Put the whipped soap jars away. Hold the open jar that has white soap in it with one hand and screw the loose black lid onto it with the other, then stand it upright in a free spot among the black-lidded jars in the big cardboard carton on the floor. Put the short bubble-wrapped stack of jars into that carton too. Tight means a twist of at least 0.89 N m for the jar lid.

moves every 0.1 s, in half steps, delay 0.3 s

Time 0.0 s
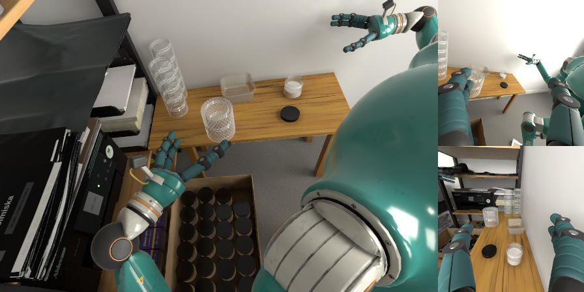C554 R581625439400507498498493600126t500425646i512574647m488574647e651647370 L472603324549507587582463456126t500575645i512426647m488426647e478646226

hold
R500506500 L500506500
R500522500e511508497 L499522501e501524504
R499540501499500499500e518520499 L499540501499500499500e500544508
R499548501e513532499 L499548501e500552508
R500544500e509534497 L500544500e498550507
R501534499e508532500 L501534499e494548508
R500518500501500501500e507524502 L501518499501500501500e489536508
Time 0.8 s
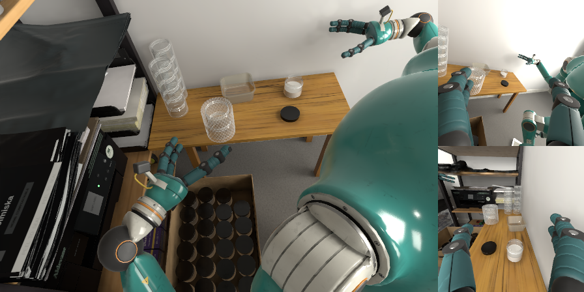C554 R581633439400508498498494600126t500425646i512574647m488574647e653651370 L472611324549507587582462456126t500575645i512426647m488426647e478654227

R500502500e504508501 Le494516506
Re503498500 L503498500
hold
hold
hold
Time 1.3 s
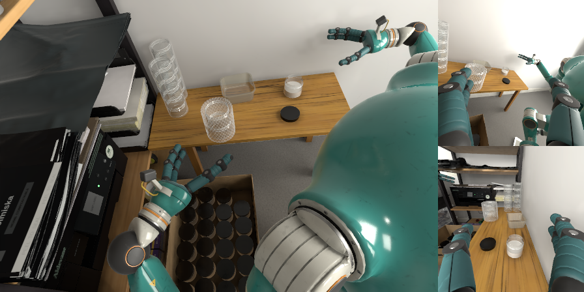C554 R581638439400507498498493600126t500425646i512574647m488574647e655656370 L472616324549507587582464456126t500575645i512426647m488426647e477661229

hold
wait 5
R497508500500502497500t500503500i500499500m500499500 L497502511494500494500t500495500i500505500m500505500
R493516498499506493500t500507503i500494502m500494502 L494502525486498488500
R489530497495512486500t500503500i500497500m500497500 L492504549476496481500t500495500i500505500m500505500
R486544497493518479500t500506502i500495502m500495502 L492504572465492470500t500496500i500504500m500504500
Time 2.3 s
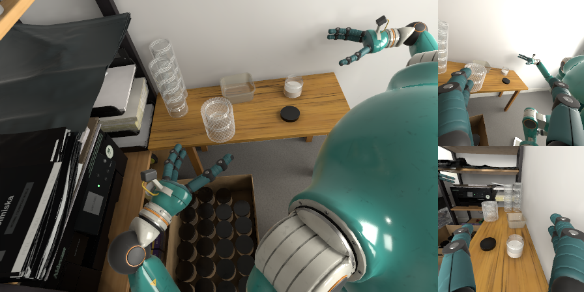C554 R581639439400508499498493600126t500426646i512573647m488573647e655656369 L472616325549507587581461457126t500574646i512427647m488427647e476661229

R483558494491522473500t500515503i500489503m500489503 L496504596451488458500t500496500i500505500m500505500
R483568491489526469500t500499500i500500499m500500499 L500504612441482451500e389414555
R486568488489526469500t500506501i500495501m500495501 L505504615439478448500t500501500i500499500m500499500e396408573
R489564489491524473500t500492496i500505497m500505497 L512502611439474448500t500496501i500504501m500504501e411412589
R490560490496520484500t500501499i500500499m500500499 L521504602440468450500t500499500i500499500m500499500e430424604
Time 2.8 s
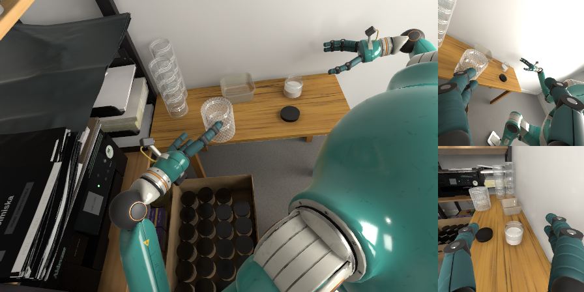C554 R577650438404526513512498599110t500437649i512565649m488565649e658654364 L471617344548522585569430479115t500567646i512435647m488435647e460650233

R492558491499516496500t500494497i500504498m500504498 L525506598439464451500t500495501i500505501m500505501e449440619
R490554496503512509500 L532514597439462454500t500490502i500509501m500509501e467456632
R487550501507508521500t500496499 L542524598440460458500t500499500i500501500m500501500e486470644
R486544503509504527500 L554540596444460465500t500503499i500497499m500497499
R487536504511500526500 L559552590448462475500t500506498
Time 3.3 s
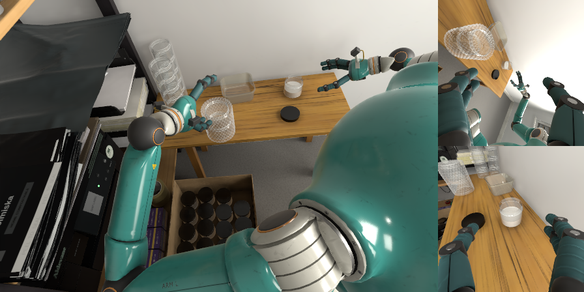C554 R575667436413541529531500595117t500433646i512567647m488567647e661653354 L476619373542548577526412541109t500564646i512438648m488438648e438629260

R490526504508500523500 L568560587451462481500
R493518504504500516500 L576566582454462484500
R496510501503500509500 L587570572454460487500
L594572562452456491500
L598570553452452494500
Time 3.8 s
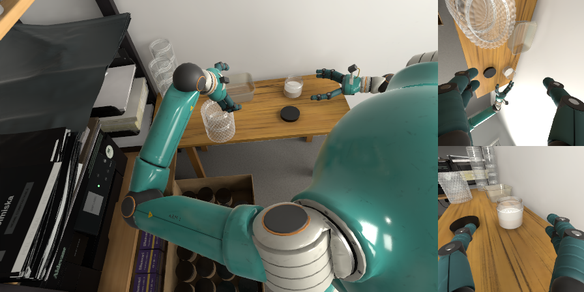C554 R571677437407517533534500594121t500430646i512568647m488568647e645666345 L495635400532576557479447582111t500565646i512437647m488437647e444624305

L605570543452446494500
L608568531452442499500
L607564522453438503500
L597556511457440505500
L585554504462448506500
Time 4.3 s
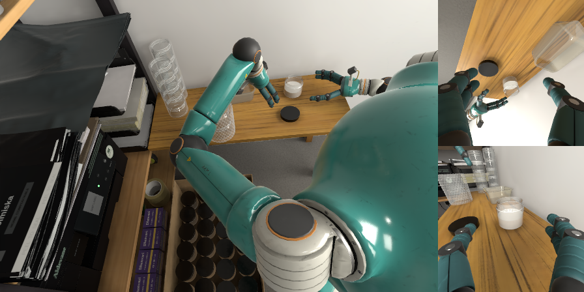C554 R570678437407516533534500594121t500430646i512568647m488568647e644667345 L522655412515595529437487576111t500565646i512437647m488437647e471621336

L565546501472458508500
L544536499482470507500
L524528499490482504500
L510520499496492501500
L503510500
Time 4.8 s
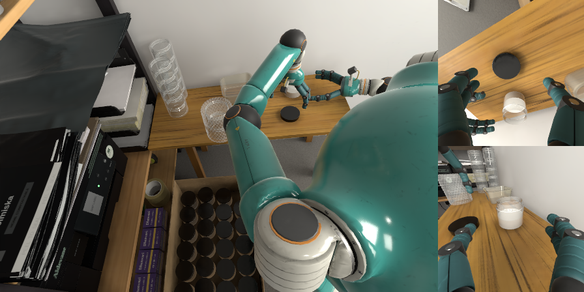C554 R570678437407516533534500594121t500430646i512568647m488568647e644667345 L541668413501600503411500545111t500565646i512437647m488437647e497618347

L501504501500500500500
hold
hold
hold
R487506504t500509500i500492500m500492500 L499510499t500491500i500508500m500508500
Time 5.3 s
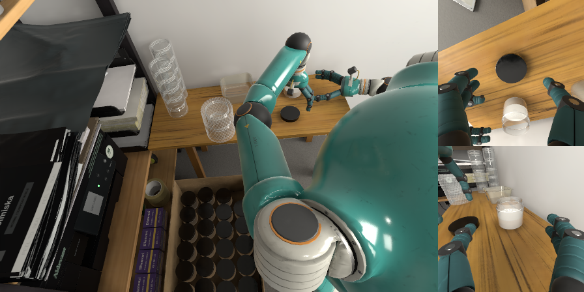C554 R571678437407516533534500594121t500430646i512568647m488568647e644667345 L544671412500600500408500539111t500565646i512437647m488437647e503618348

R472512511t500513500i500488500m500488500 L499520499t500488500i500511500m500511500
R454518516i500489500m500489500 L499532499t500491500i500506500m500506500
R445520517t500507500i500490500m500490500 L500540497t500495501i500503501m500503501
R442518520t500504500i500496500m500496500 L501540499t500504500i500502500m500502500
R447514520t500504500i500496500m500496500 L501534499t500502500i500504500m500504500
R459510515t500500501i500495500m500495500 L500526500t500499499i500503499m500503499
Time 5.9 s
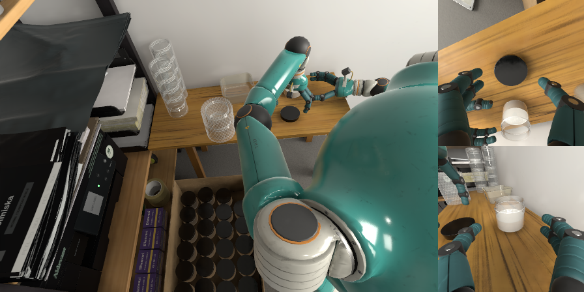C554 R563680439407515533534500594098t500442646i512557647m488557647e639670349 L543676412500600500408500540093t500555646i512445647m488445647e504622347

R473506509t500498500i500498500m500498500 L499516501t500497500i500501500m500501500
R486502505t500501500i500497500m500497500 L500508500t500486500i500509500m500509500
R496500501t500513499i500491500m500491500 Lt500498500i500501500m500501500
Rt500503499i500499500m500499500 Lt500496500i500504500m500504500
R500500500i500503500m500503500 Lt500505500i500496500m500496500
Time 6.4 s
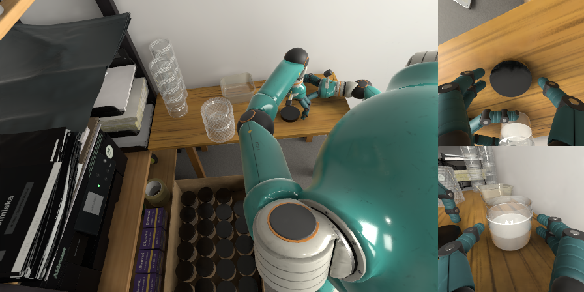C554 R552683443407515533534500594090t500444646i512551647m488551647e634673354 L543684412500600500408500540089t500554646i512448647m488448647e505624347

Rt500499500i500496500m500496500 Lt500499500i500504500m500504500
R496500501t500510500i500489500m500489500 L501504501t500491500i500511500m500511500
R494500503t500512500 L501508501t500487500
Rt500511500i500489500m500489500 Li500512500m500512500
R499500501t500497500i500500499m500499500 Lt500502500i500501500m500501500
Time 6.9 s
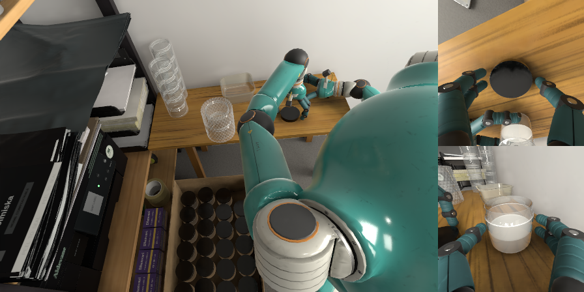C554 R551683444407516533534500594083t500448646i512549647m488549647e634673354 L543684412500600500408500540083t500551646i512451647m488451647e505624347

Rt500503499i500496499m500495499 Lt500496499i500505499m500506499
Rt500511499i500492499m500492499 L500500500t500488499i500508499m500509499
Rt500516498i500489499m500489498 L500496500500498500500t500485498i500509498m500510498
Rm500490499 L500488500500496500500t500482498i500512499m500513499
Rt500518498i500487498m500487498 L500476500500484500500i500513498m500514498
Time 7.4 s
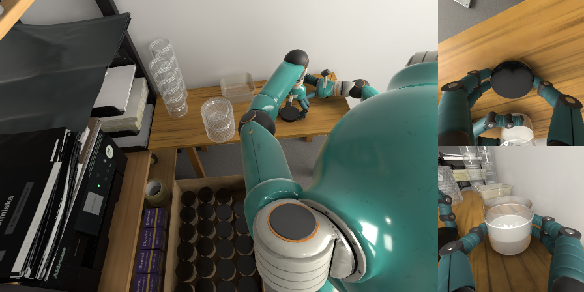C554 R551683444407516533534500594069t500454646i512540646m488540647e634673355 L544685412500600500408500540068t500546646i512461647m488460647e506624347

L500466500500470500500
L500454500497450500500
L501446501497432500500
R499498499 L501442501497420500500e503488503
R499496496 L497444500497414500500
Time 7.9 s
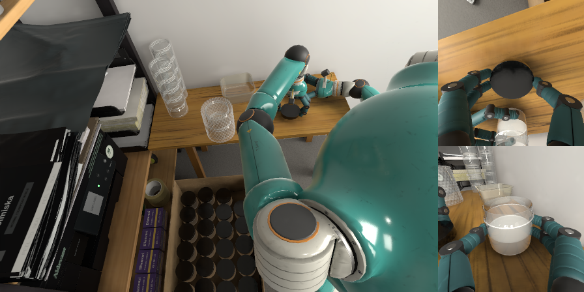C554 R551683444407516533534500594066t500455645i512539646m488539646e634673355 L543679412500600500403500523066t500544645i512461646m488460647e504622347

R497492486 L497452500499422501500
R495492477 L496462501499438501500
R492492466 L497476500500458500500
R491494453 L497490500500476500500
R487496443 L497496500
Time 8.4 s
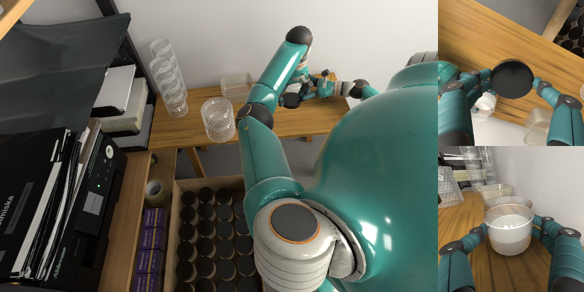C554 R550682443407516533534500594066t500455645i512539646m488539646e634673354 L543665412500600500410500457066t500544645i512461646m488460647e504619348

R485498436 L500498500500498500500
R486500433 L500500500
R485500436
R485502442 L500504500
R488506450e488492453 L500506500
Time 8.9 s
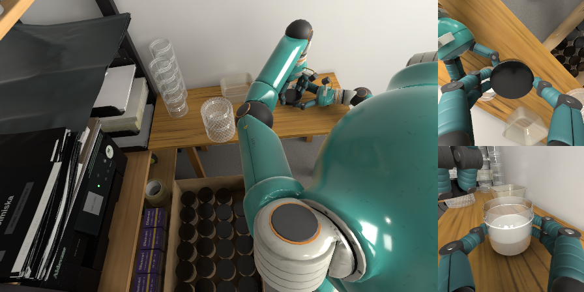C554 R547681429407516533534500594066t500455645i512539646m488539646e635671342 L543662412500600500421500439066t500544645i512461646m488460647e504618349

R492506463 L500510500
R495506474 L500514500
R496506487 L500514500
R499506496 L500510500
hold
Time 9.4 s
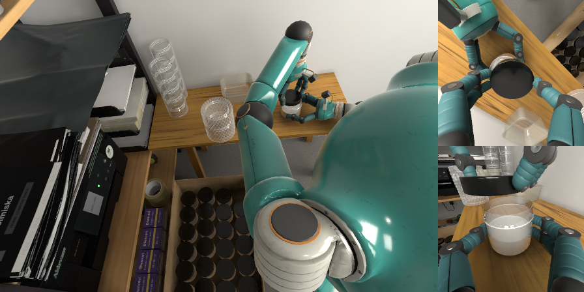C554 R544682414407515534534500594066t500455645i512539646m488539646e633669328 L543663412500600500421500439066t500544645i512461646m488460647e504619348

L500502500
hold
hold
hold
L507504502
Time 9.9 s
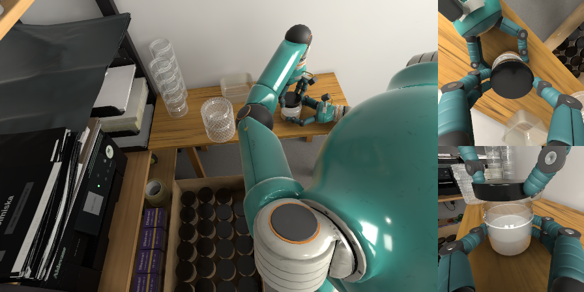C554 R544683413407515533534500594066t500455645i512539646m488539646e633669327 L543665412500600500421500439066t500544645i512461646m488460647e504620348

L513508502
L511512500
L506514500500506500500
L501512499500536500500
L500508497501568499500
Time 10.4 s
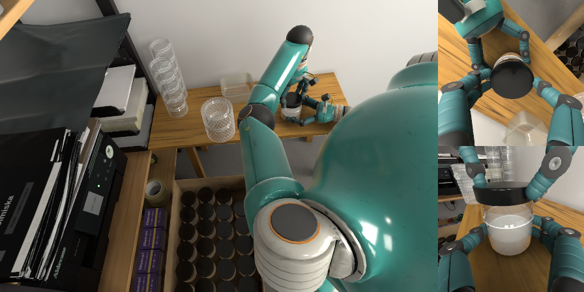C554 R544683413407515533534500594066t500455645i512539646m488539646e633669327 L544666412500600500421500439066t500544645i512461646m488460647e506620348

L500506497503584500500
L500504497503586500500
L500504497500586500500
L500506497500584500500
L500508497503586500500
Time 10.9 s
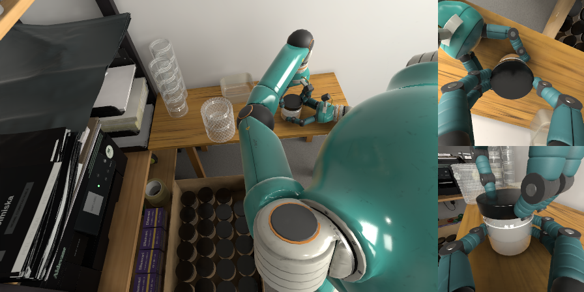C554 R544683413407515533534500594066t500455645i512538646m488539646e633669327 L545669412500600501401500486066t500544645i512461646m488460646e504619348

L500508497503588500500
R500502500 L497506497500588500500
L497506497500588500500
L497506497503588500500
L497506497503588500500
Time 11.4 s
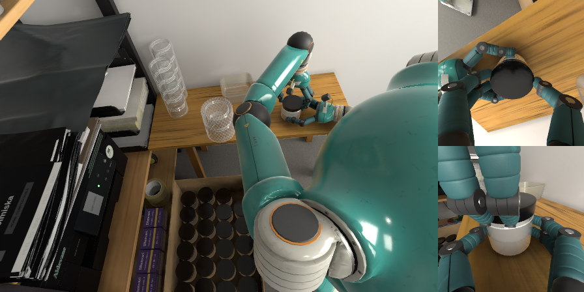C554 R544683413407515533534500594066t500455645i512538646m488539646e633669327 L545670412500600501417500556066t500544645i512462646m488461646e503618349

L497508497501588501500
L499506499501586501500
L497506500503586500500
L497506500503586500500
L497506500503586500500i500510499m500511499
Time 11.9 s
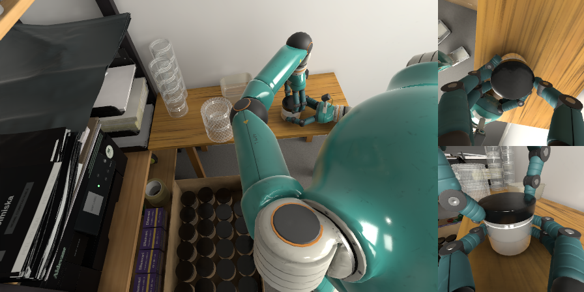C554 R544683412407515533534500594066t500455645i512538646m488539646e633668327 L544671412500600500494500600066t500545645i512462646m488462646e501614349

L497508500503588500500
L499506501503588500500
L499506501503586500500
L500508500503584497500
L500506500503586497500
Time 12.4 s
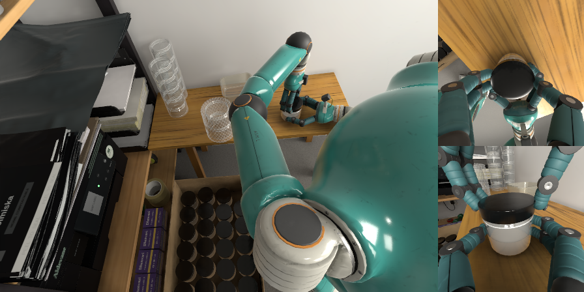C554 R544683412407515533534500594066t500455645i512538646m488539646e633668326 L543671412500600500569501572066t500545645i512462646m488462646e501612350

L501506501503586497500
L501508501503586497500
L501508501503586497500
L501506501501590499500
L503506500501590499500
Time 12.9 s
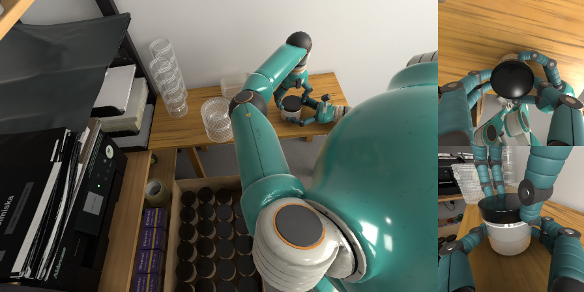C554 R544683412407515534534500594066t500455645i512538646m488539646e633668326 L543671413499600500600501500066t500545646i512462646m488461646e501610350

L503508500501588499500
L503506500500588497500
L503506500500588497500
L501508499500586497500
L501508499500584497500
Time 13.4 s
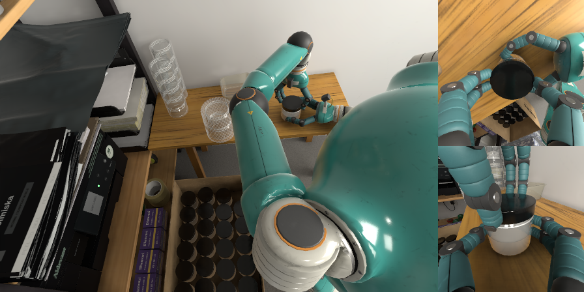C554 R544683412407515534534500594066t500455645i512538646m488539646e633668326 L544671413499600501567501426066t500545646i512462646m488461646e502608351

L501506499501586499500
L501506499500586500500
L501506499500576500500
L501506499499544499500
hold
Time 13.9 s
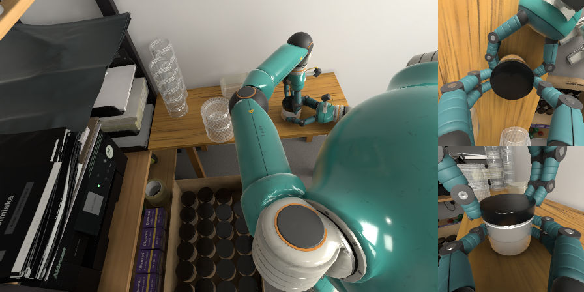C554 R544683412407515533534500594066t500455645i512538646m488539646e633668327 L544671413500600501500501400066t500545646i512462646m488461646e501608350

hold
L501502499500496500500t500484498
Rt500525496i500482498m500482498 L500498497500492500500t500493500i500505500m500505500
Rt500529494i500480497m500479496 Lt500501500i500499500m500499500
Rt500530494i500479497 Lt500502500i500499500m500499500
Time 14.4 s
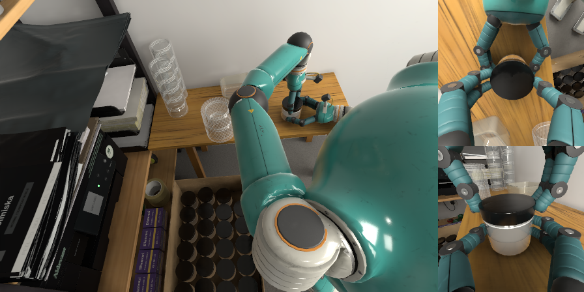C554 R544683413407515533534500594066t500455645i512538646m488539646e633668327 L544671413500600501465501406066t500545646i512462646m488461646e501607351

Rm500479496 Lt500503500i500498500m500498500
L500500500500492500500t500504500i500497500m500497500
L499498499497454500500t500508500i500489500m500490500
L496498499497414500500t500504500m500490500
L497498500497394500500i500493500m500494500
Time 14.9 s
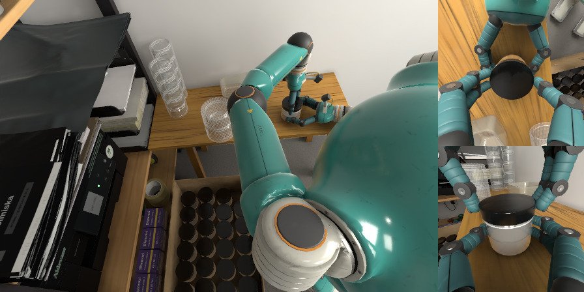C554 R544683412407515533534500594066t500456645i512538646m488538646e633668327 L544671413500600501467501405071t500547646i512459646m488458646e500607350

L497500500496392499500i500498500
L497500500496392499500
L497500500497392500500
L500500500497392500500
L500500500497392500500e500512497
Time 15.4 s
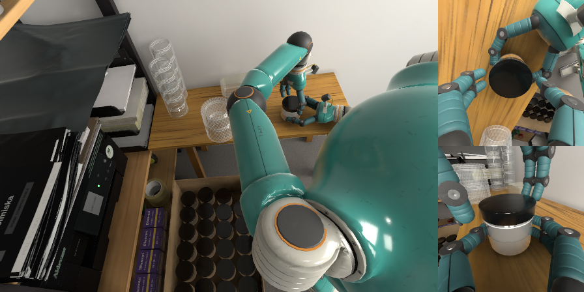C554 R544683412407515533534500594066t500456645i512538646m488538646e633668327 L544671412500600500550500413085t500552646i512449646m488449646e500608350

L500500497497392500500
L500502497497392500500
L499500499497392500500
L500500500497392500500
L501500499497392500500
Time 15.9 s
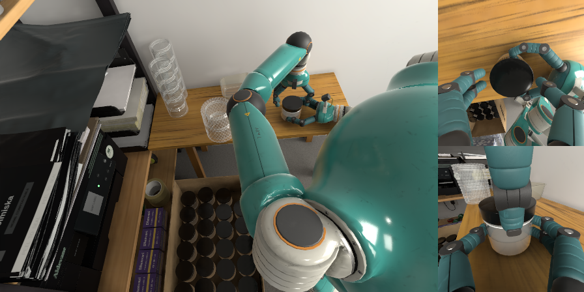C554 R544683412407515533534500594066t500456645i512538646m488538646e633668327 L544671412500600501599500488085t500552646i512449646m488449646e500610350

L501502499496392499500
L501502499496392499500
L501500499497392500500
L503500500497392500500
L501500501497400500500e506514497
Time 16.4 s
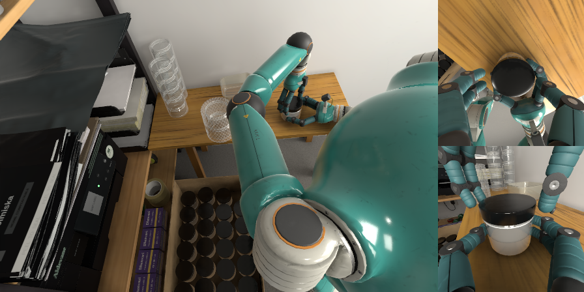C554 R544683412407515533534500594066t500456645i512538646m488538646e633668327 L544671412500600500562499579085t500552646i512449646m488449646e500611350

L500500500497438500500
L500500500500478500500
hold
hold
L500502500t500495500i500505500m500505500
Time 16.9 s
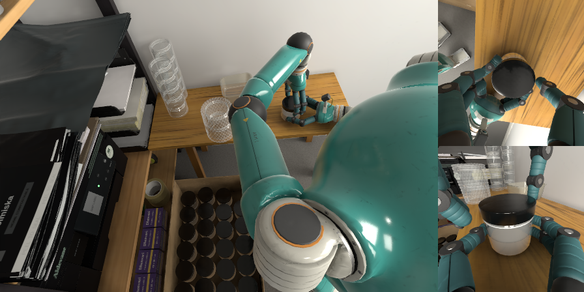C554 R544683413407515533534500594066t500456645i512538646m488538646e633669327 L544671411500600500477500597085t500552646i512449646m488449646e500614349

L500506503t500487500i500513500m500513500
L499508504t500488500m500513500
L499506504t500503500i500512500m500512500
Lt500502500i500500501m500500501
L500504500t500491499i500506499m500506499
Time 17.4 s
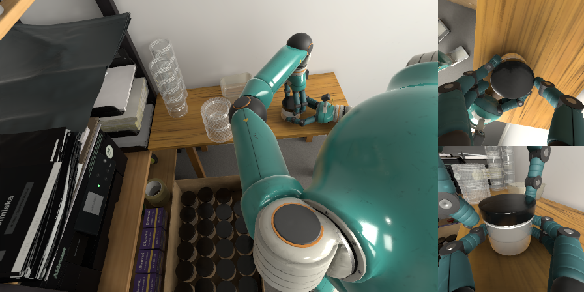C554 R544683412407515533534500594066t500456645i512538646m488538646e633669327 L544671412500600501477499597069t500545646i512459646m488459646e501614349

L499506501500504500500t500478497i500514498m500514498
L499506501500524500500t500474496i500519497m500519497
L499508501501546501500t500476496
L499508499503558500500t500472495i500524496m500524496
L499508499503560500500
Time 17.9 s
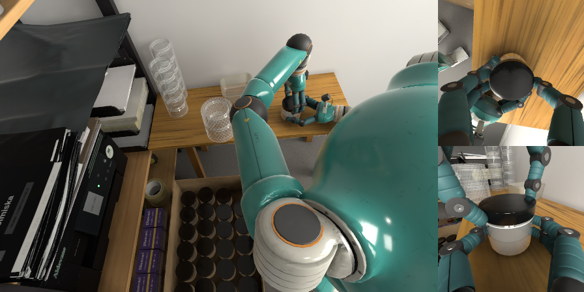C554 R544683413407515533534500594066t500456645i512538646m488539646e633669327 L544672412500600501485500599066t500544645i512461646m488461646e501614349

L497510500501560501500m500523496
L499510501501562501500
L499510501503562500500
L499510501503560500500
L499510501503560500500
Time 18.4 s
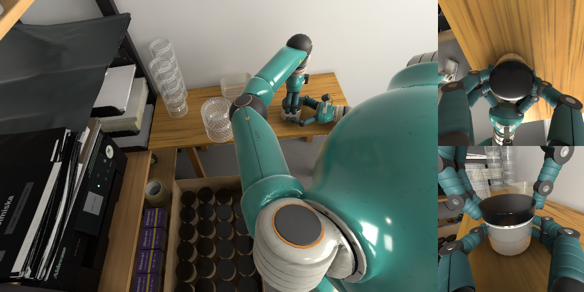C554 R544683413407515533534500594065t500456645i512538646m488539646e633669327 L544672412500600500539500592065t500544645i512461646m488462646e501612350

L499510501503562500500
L497510500501562499500
L499510501501560499500
L499510501504560499500
L499510501504560499500
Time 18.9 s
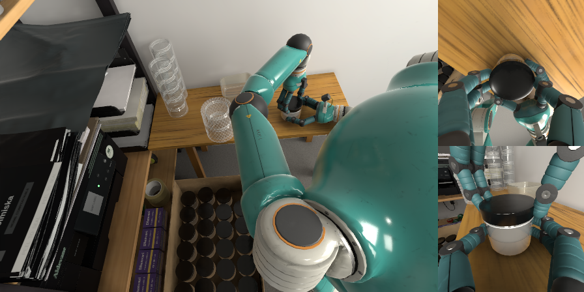C554 R544683413407515534534500594065t500456645i512538646m488538646e633669327 L544672412500600500582500557065t500544645i512461646m488462646e501611350

L499510501501548499500
R500500500500500500500 L500502500500490500500
R500500500500498500500
L500502500
hold
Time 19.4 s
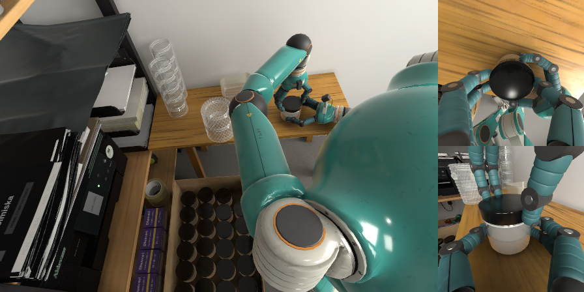C554 R544683413408515537537500593065t500455645i512537646m488537646e632668324 L543672412499600500595501532065t500544645i512462646m488462646e501610350

hold
Rt500522497i500484498m500484498 L500500500500496500500t500478497i500517498m500517498
Rt500507500i500494500m500494500 L500498500500492500500t500493500i500506500m500506500
Rt500499500i500501500m500501500 Lt500501500i500499500m500499500
R503498500t500498500i500502500m500502500 Lt500502500i500498500m500498500
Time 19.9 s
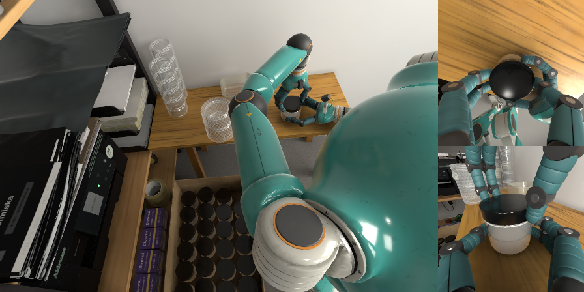C554 R544683412408515535535500594065t500456645i512538647m488538646e633668326 L543672413498600500594501535065t500544645i512462646m488462646e501610350

R510496496t500497500i500503500m500503500 Lt500503500i500497500m500497500
R521494490t500496500i500504500m500504500 L500500500500502500500t500503500i500496500m500496500
R540490484t500489500i500514500m500513500 L501500501500514500500t500511500i500487500m500487500
R557486478499500499500t500489500i500516500m500515500 L503500500500530500500t500509500
R563478478497500491500t500492500 L503500500500554500500t500504500
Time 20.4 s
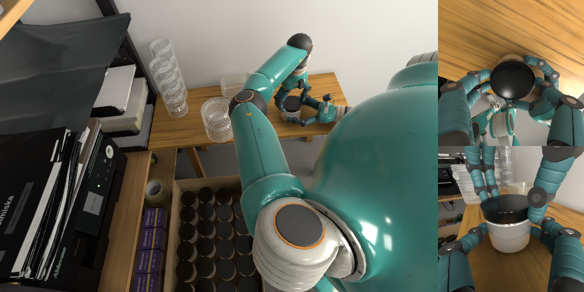C554 R546682412408515535535500594072t500452645i512541647m488542647e634667324 L543672412498600500593501537073t500548646i512458647m488459646e501610350

R561472483495500486500t500497500i500506499 L500500500503574500500
R555470488492500480500 L500500500510578499500t500498500i500499500m500499500
R547470491492500477500 L500502497518572499500
R534474495492500480500 L497504494528562498500
R520484497495500486500e523482506 L496504493535550496500
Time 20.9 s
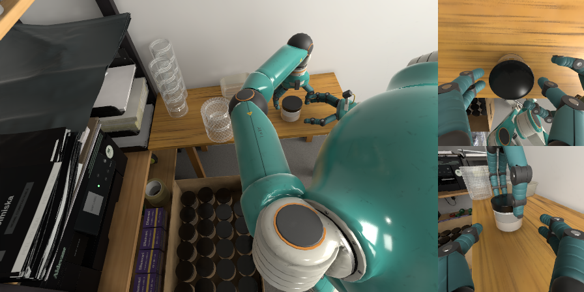C554 R561677407409524534536500593097t500442645i512557647m488556647e644659319 L544672413499600502600501491091t500555646i512447647m488447646e501609350

R508492500 L496506493538542496500
R503498500 L497504494537536498500
L500504494528526500500
L500502497520518500500
hold
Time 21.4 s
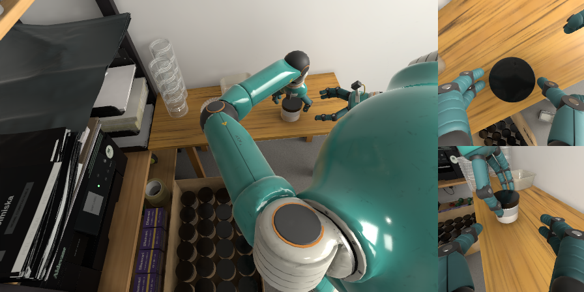C554 R568673406413538533536500593098t500442645i512557646m488556647e653651320 L543673412509594533580513442090t500554646i512447647m488447646e480612344

R500500500
L500500500
hold
Lt500496500i500504500m500505500
L501504501t500488500i500512500m500512500
L503506506m500512500
Lt500491500i500512500m500512500
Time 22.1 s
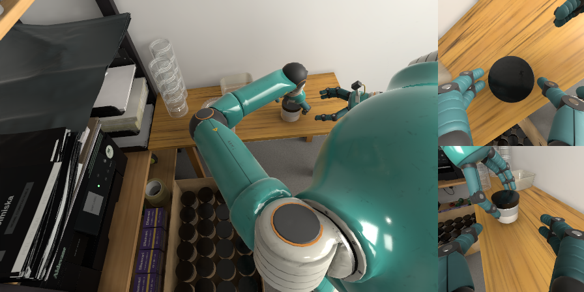C554 R568673406413537533536500593098t500442645i512557646m488556647e653651320 L543673412511591540575518437089t500554646i512447647m488448646e477613342

L501502501t500507500i500511500m500511500
Lt500502500i500503500m500502500
L501500499t500492500i500505500m500505500
L501496499t500480498i500507499m500506499
L499488499t500480498i500510499m500509499
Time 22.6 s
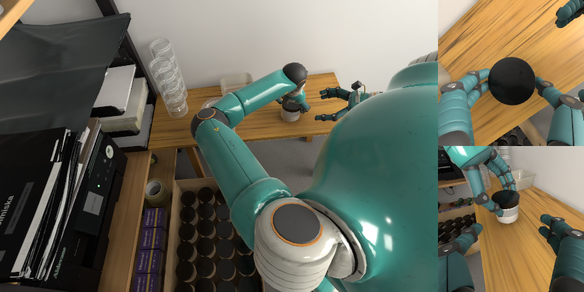C554 R568673406413537533536500593098t500442645i512557646m488556647e653651320 L544674413511591540575518437071t500549646i512461647m488462647e478614342

L492478494t500478497i500516498m500516498
L482474484t500479497i500518497m500518497
L465474467
L448478450500498500500
L428488434500496500500t500479497
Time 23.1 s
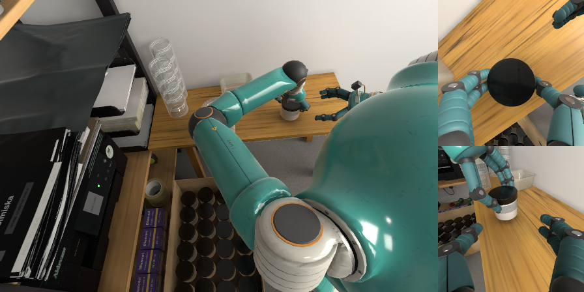C554 R568673406413537533536500593098t500442645i512557646m488556647e653651320 L542671411511591540575518437066t500544646i512461647m488461647e476612342

L416496422500496500500
L409500415499496501500
L408500414499496501500
L409504415
L412508418500496500500
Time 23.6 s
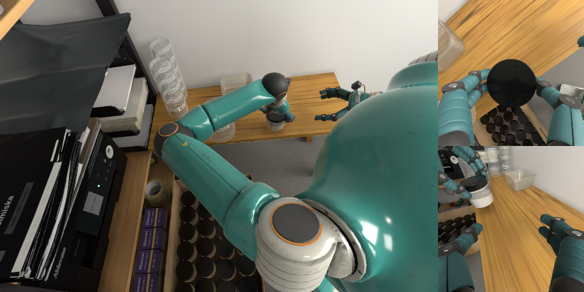C554 R568673406413537533536500593098t500442645i512557646m488556647e653651320 L522667392510591541577519439065t500544646i512462647m488462646e453610325

L422524428
L432544441497496500500
L444572457
L458594471499498501500
L465608481e502550465
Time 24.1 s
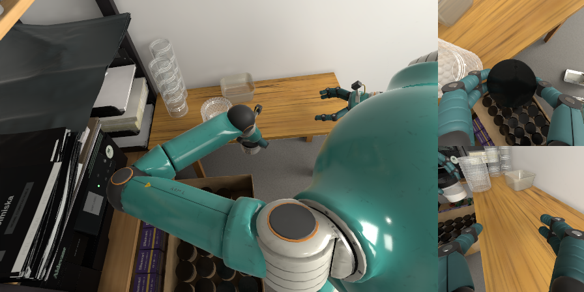C554 R568673406413537533536500593098t500442645i512557646m488556647e653651320 L501671373509591541579518442065t500544646i512462647m488462646e439610303

L471618487500498500500e508554473
L473620490500496500500e513558479
L473622490e519560482
L479614493501498501500e521556488
L485610493e524556493
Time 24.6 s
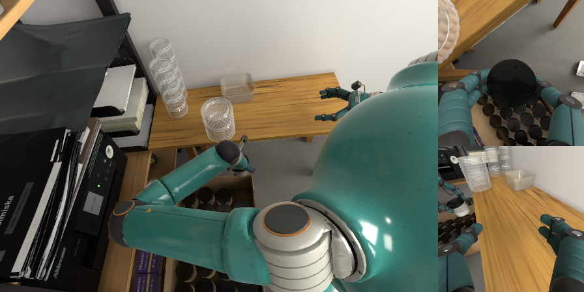C554 R568673406413537533536500593098t500442645i512557646m488556647e653651320 L489703366508591540581518444065t500544646i512462647m488462646e438625288

L490602496e527554499
L494596497e530550502
L499582499500498500500e530544505
L500566497e525536506
L499546499
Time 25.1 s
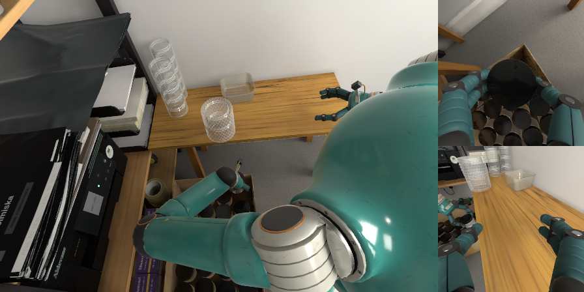C554 R568673406413537533536500593098t500442645i512557646m488556647e653651320 L485730365507591540581518444065t500544646i512462647m488462646e443638287

L499528499
L500512500
hold
hold
hold
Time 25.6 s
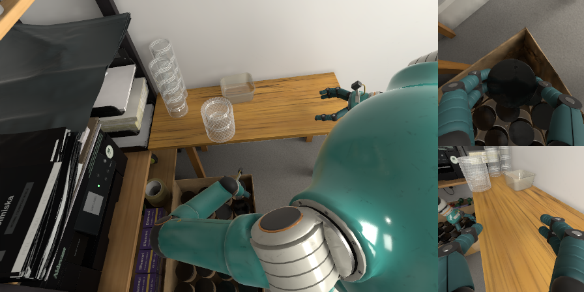C554 R568673406413537533536500593098t500442645i512557646m488556647e653651320 L485745365507591540581518444065t500544646i512462647m488462646e450646288

L506506509497502500500
L511516520492504500500
L515526527487504501500
L514534526487504504500
L510544516491502503500
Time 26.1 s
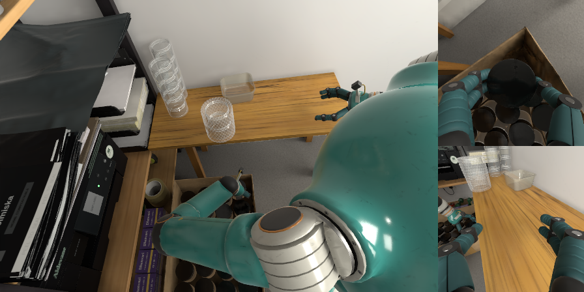C554 R568673406413537533536500593098t500442645i512557646m488556647e653651320 L486746367508592538580516443065t500544646i512462647m488462646e451647292

L503552506
L500558503497500500500
L500558503
L500552503
L500542503
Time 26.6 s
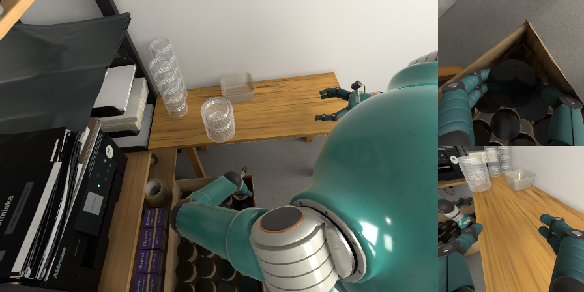C554 R568673406413537533536500593098t500442645i512557646m488556647e653651320 L488758370507595531579514441065t500544646i512462647m488462646e459651301

L500528503
L500518503
hold
hold
L501506501t500485498i500511498m500512498
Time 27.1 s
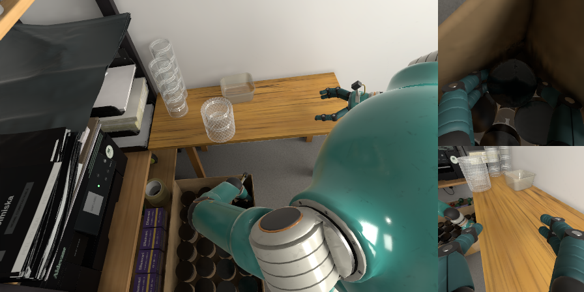C554 R568673406413537533536500593098t500442645i512557646m488556647e653651320 L488769370506595531579514441065t500544646i512462647m488462646e469657304

L501508501499502501500t500495500i500504500m500504500
Lt500501500i500499500m500499500
Lt500502500i500497500m500498500
Lt500502500i500496500m500497500
Lt500503500i500495500m500496500
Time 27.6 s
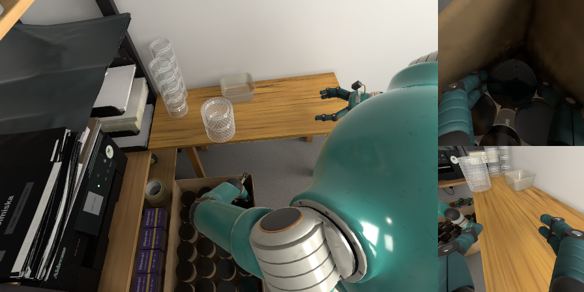C554 R568673406413537533536500593098t500442645i512557646m488556647e653651320 L488770370506595531579514441067t500545645i512462647m488461646e469658305

L501492501t500504500i500490500m500492500
L500482500i500489500m500494500
L496464499i500488499
L492446494i500489499
L486428483t500499500
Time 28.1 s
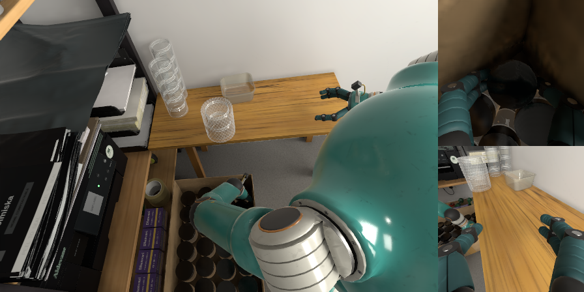C554 R568673406413537533536500593098t500442645i512557646m488556647e653651320 L488769370506595530579514440077t500550645i512458647m488454646e468657304

L483418474t500498500
L481414469i500502500
L481416466t500498500i500505500
L485434476
L490456484499500499500e472464485
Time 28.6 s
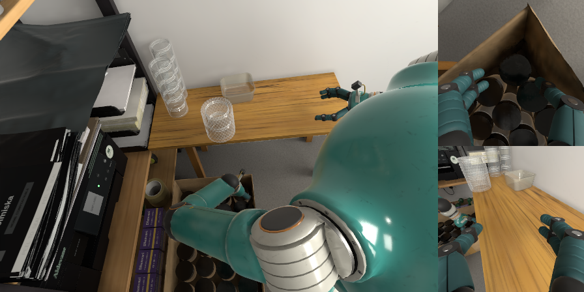C554 R568673406413537533536500593098t500442645i512557646m488556647e653651320 L484750364506595530579514440082t500549645i512448646m488453646e452646295

L494480491
L499494496
hold
hold
L500490503501498499500t500505500i500496500m500495500
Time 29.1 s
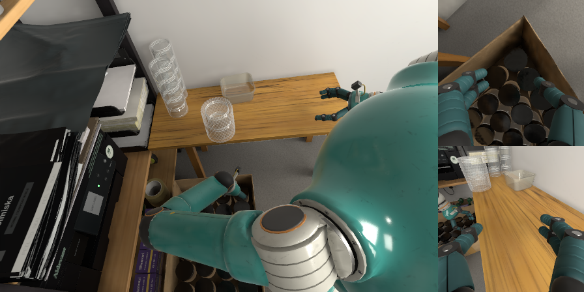C554 R568673406413537533536500593098t500442645i512557646m488556647e653651320 L482739360506595530579514440079t500548645i512452646m488453646e445639291

L499476504504496499500t500513500i500487500m500486500
L497456506507492496500t500521500i500484501m500480500
L497436508511486495500t500522500i500481501m500478500
L497414511516482493500
L497398511519478490500t500506500i500490500m500492500
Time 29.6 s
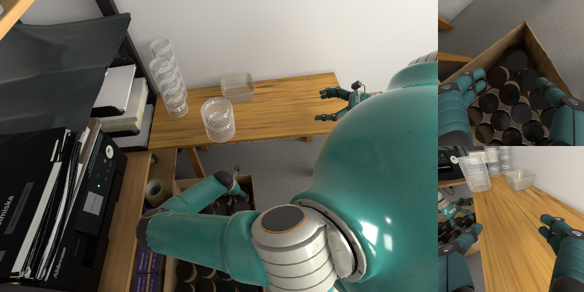C554 R568673406413537533536500593098t500442645i512557646m488556647e653651320 L482736361507594532581514442094t500556646i512445646m488445647e444638290

L496388513520476489500t500503500e475462454
L496384515520476489500t500501500e478460460
L496384515520476489500e484464463
L496382515521476490500e486468466
L497384517521476490500e488470473
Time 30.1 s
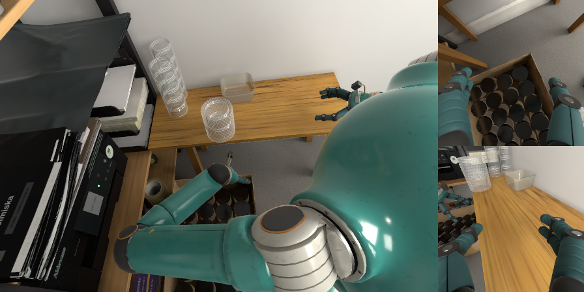C554 R568673406413537533536500593098t500442645i512557646m488556647e653651320 L480705365506586550592514465126t500575646i512426647m488426647e437628277

L497388517520476489500e489472480
L495392518520476489500e492474489
L497392520519478490500
L498398521519478490500
L498406521517480492500
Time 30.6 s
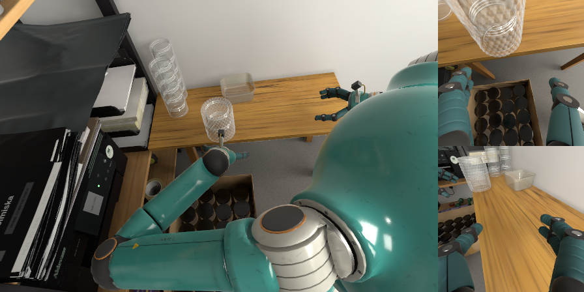C554 R568673406413537533536500593098t500442645i512557646m488556647e653651320 L479673370500574567599509490126t500575646i512426647m488426647e434619270

L497424520514484495500
L498440516511488495500
L498458510509490494500e498486510
L500474506506494497500
L500488503
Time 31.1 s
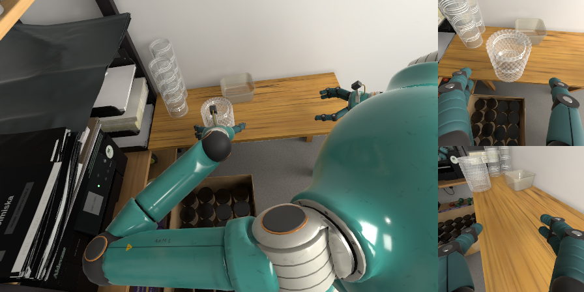C554 R568673406413537533536500593098t500442645i512557646m488556647e653651320 L478649375493563577600501508126t500575646i512426647m488426647e433615272

hold
hold
L497510514
L494520528
L492530541
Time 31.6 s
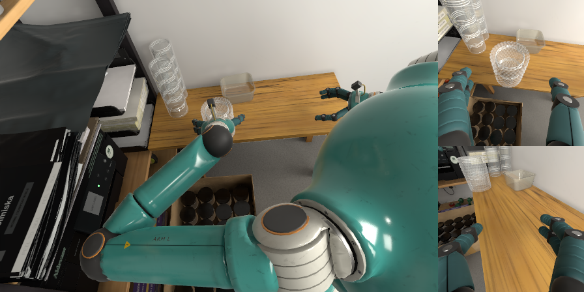C554 R568673406413537533536500593098t500442645i512557646m488556647e653651320 L478645376492561578599500510126t500575646i512426647m488426647e433614273

L491536551
L491540554
L491538551
L492536547
L495534544
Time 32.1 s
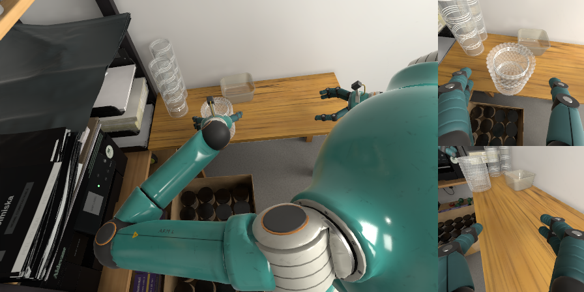C554 R568673406413537533536500593098t500442645i512557646m488556647e653651320 L476654387492562578599500510126t500575646i512426647m488426647e435620281

L495528535
L495520524
L498510513
hold
L501500499
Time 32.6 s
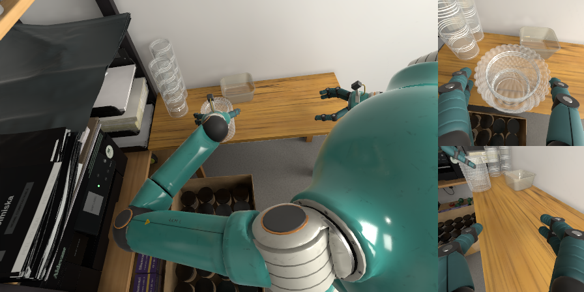C554 R568673406413537533536500593098t500442645i512557646m488556647e653651320 L475662398492562578599500510126t500575646i512426647m488426647e438625288

hold
Lt500496500i500504500m500504500
L500502503t500488500i500512500m500512500
L499502504
L499502504t500490499i500510499m500510499
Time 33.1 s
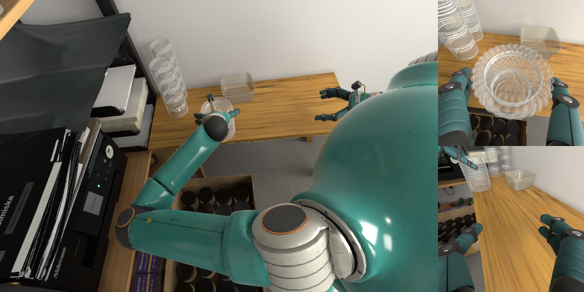C554 R568673406413537533536500593098t500442645i512557646m488556647e653651320 L475662398492562578599500510126t500575646i512426647m488426647e438626289

Lt500493499i500509499m500510499
Lt500497501i500501500m500499500
Lt500499502i500501501m500502501
L500494500t500493503i500504502m500506502e497490503
L500486497t500489503i500509502m500511502
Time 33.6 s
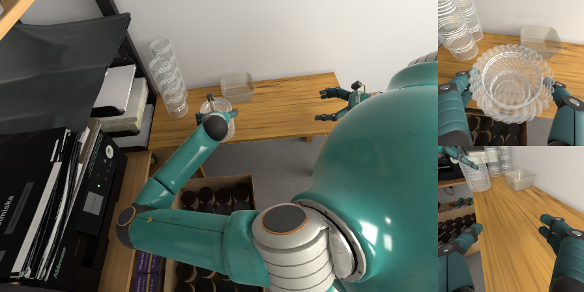C554 R568673406413537533536500593098t500442645i512557646m488556647e653651320 L475663399492562578599500510107t500564645i512440646m488440646e439626289

L500478486
L496472470500502500500t500487501i500511500m500513501
L492474443500506500500
L493482418500510500500
L490492398500514500500i500510501
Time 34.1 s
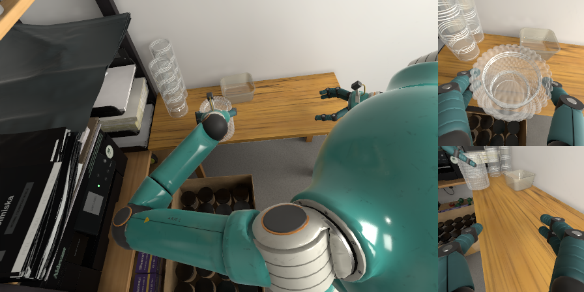C554 R568673406413537533536500593098t500442645i512557646m488556647e653651320 L474658396492562578600500510105t500562647i512441648m488440647e437623286

L486502388500514500500e489448377
L485522392500514500500e499448378
L485544401500512500500
L480568411499512499500e521486401
L477584419500512500500e528510411
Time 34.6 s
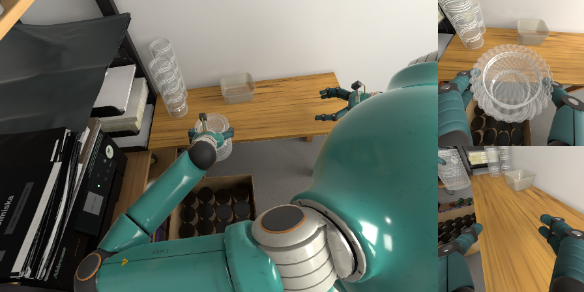C554 R568673406413537533536500593098t500442645i512557646m488556647e653651320 L471657372500561579600500500104t500562646i512442647m488441647e433614264

L474594422500510500500e534526420
L474598425500510500500e535530430
L474598425500510500500e533528443
L476598426500508500500e528522454
L473596426500508500500e519514473
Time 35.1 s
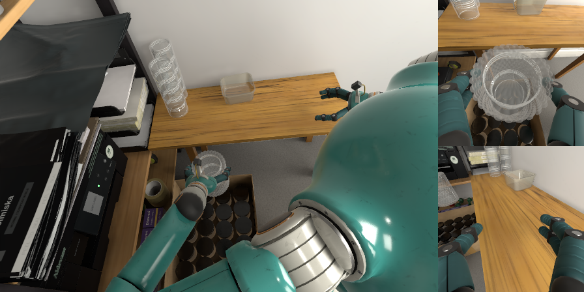C554 R568673406413537533536500593098t500442645i512557646m488556647e653651320 L465682346510562578599500488104t500562646i512442647m488441647e441614234

L473598426500508500500
L474598433501506501500
L480598445501506501500
L487596460
L490594476499502499500e501554533
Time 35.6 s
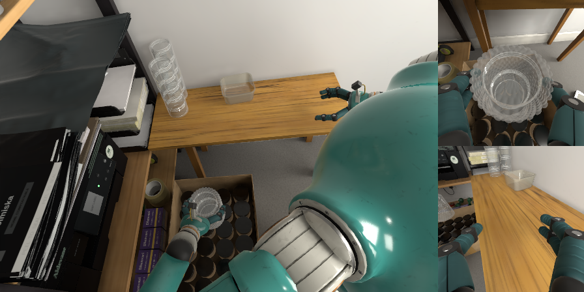C554 R568673406413537533536500593098t500442645i512557646m488556647e653651320 L459706327516562577598500480104t500562646i512442647m488441647e445617227

L495590489e499554540
L497578497499500501500e505554537
L500560500
L500542500
L500524500
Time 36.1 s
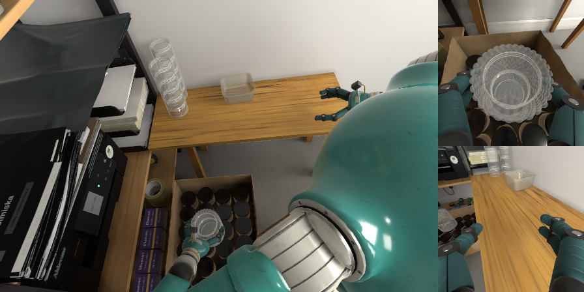C554 R568673406413537533536500593098t500442645i512557646m488556647e653651320 L456732320519561577597499477104t500562646i512442647m488441647e445629235

L499512499
hold
hold
hold
L500502500t500494501i500505501m500506501
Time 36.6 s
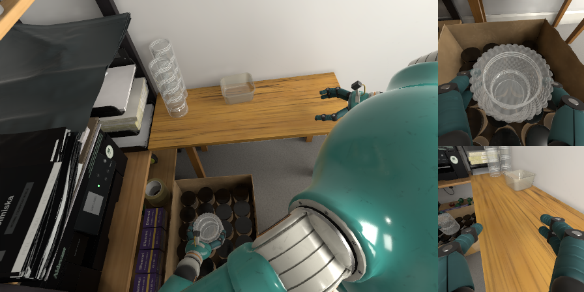C554 R568673406413537533536500593098t500442645i512557646m488556647e653651320 L456741319518562576597500477104t500562646i512442647m488441647e447637239

L500504500t500499500i500500501m500500501
Lt500501500i500498500m500498500
Lt500503500i500498500m500498500
Lt500504500i500497500m500497500
L500498500t500508500i500491500m500492500
L499492493t500508500i500490500m500491500
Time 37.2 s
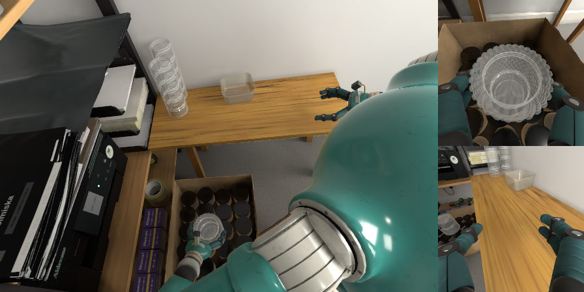C554 R568673406413537533536500593098t500442645i512557646m488556647e653651320 L456741320518562576597500477108t500564646i512439647m488438647e447638239

L496484482i500490500m500491500
L492468469t500504500
L489454457i500498500
L488438453
L489424455
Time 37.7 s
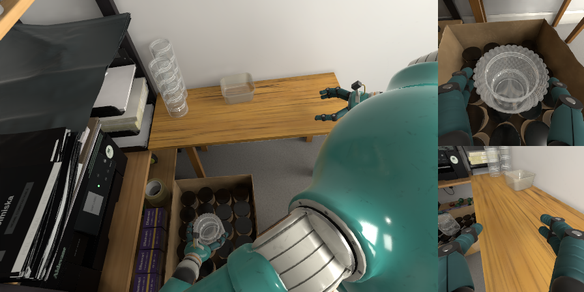C554 R568673406413537533536500593098t500442645i512557646m488556647e653651320 L456739317518562576597500477126t500573646i512427647m488427647e447636238

L491414456
L492414460
L495434472501502499500
L496456482
L497478491
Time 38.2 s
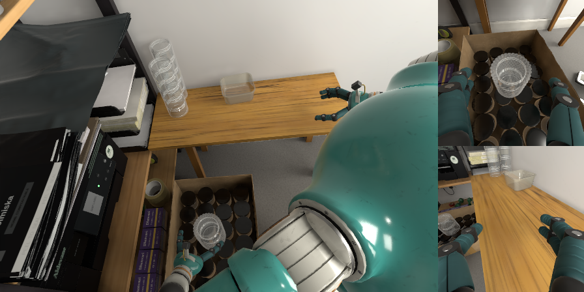C554 R568673406413537533536500593098t500442645i512557646m488556647e653651320 L452717303518562576597500477126t500575646i512426647m488426647e444611226

hold
hold
hold
hold
hold
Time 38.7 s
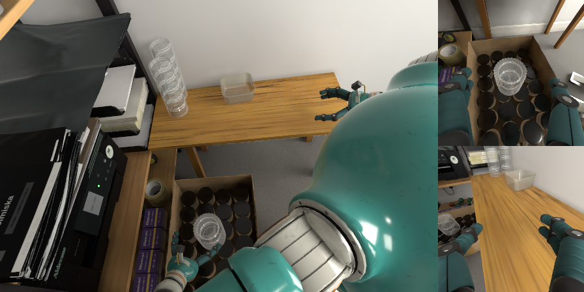C554 R568673406413537533536500593098t500442645i512557646m488556647e653651320 L452711300519562576597500476126t500575646i512426647m488426647e444605225

hold
hold
hold
hold
hold
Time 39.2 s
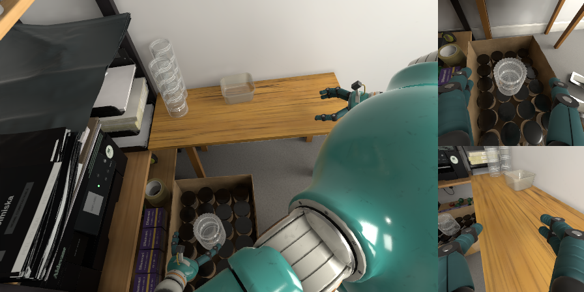C554 R568673406413537533536500593098t500442645i512557646m488556647e653651320 L452711300519562577597500476126t500575646i512426647m488426647e444605225

hold
hold
hold
hold
hold
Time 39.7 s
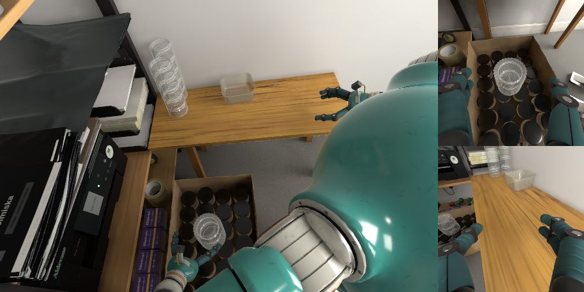C554 R568673406413537533536500593098t500442645i512557646m488556647e653651320 L452711300519562577597500476126t500575646i512426647m488426647e444605225

done
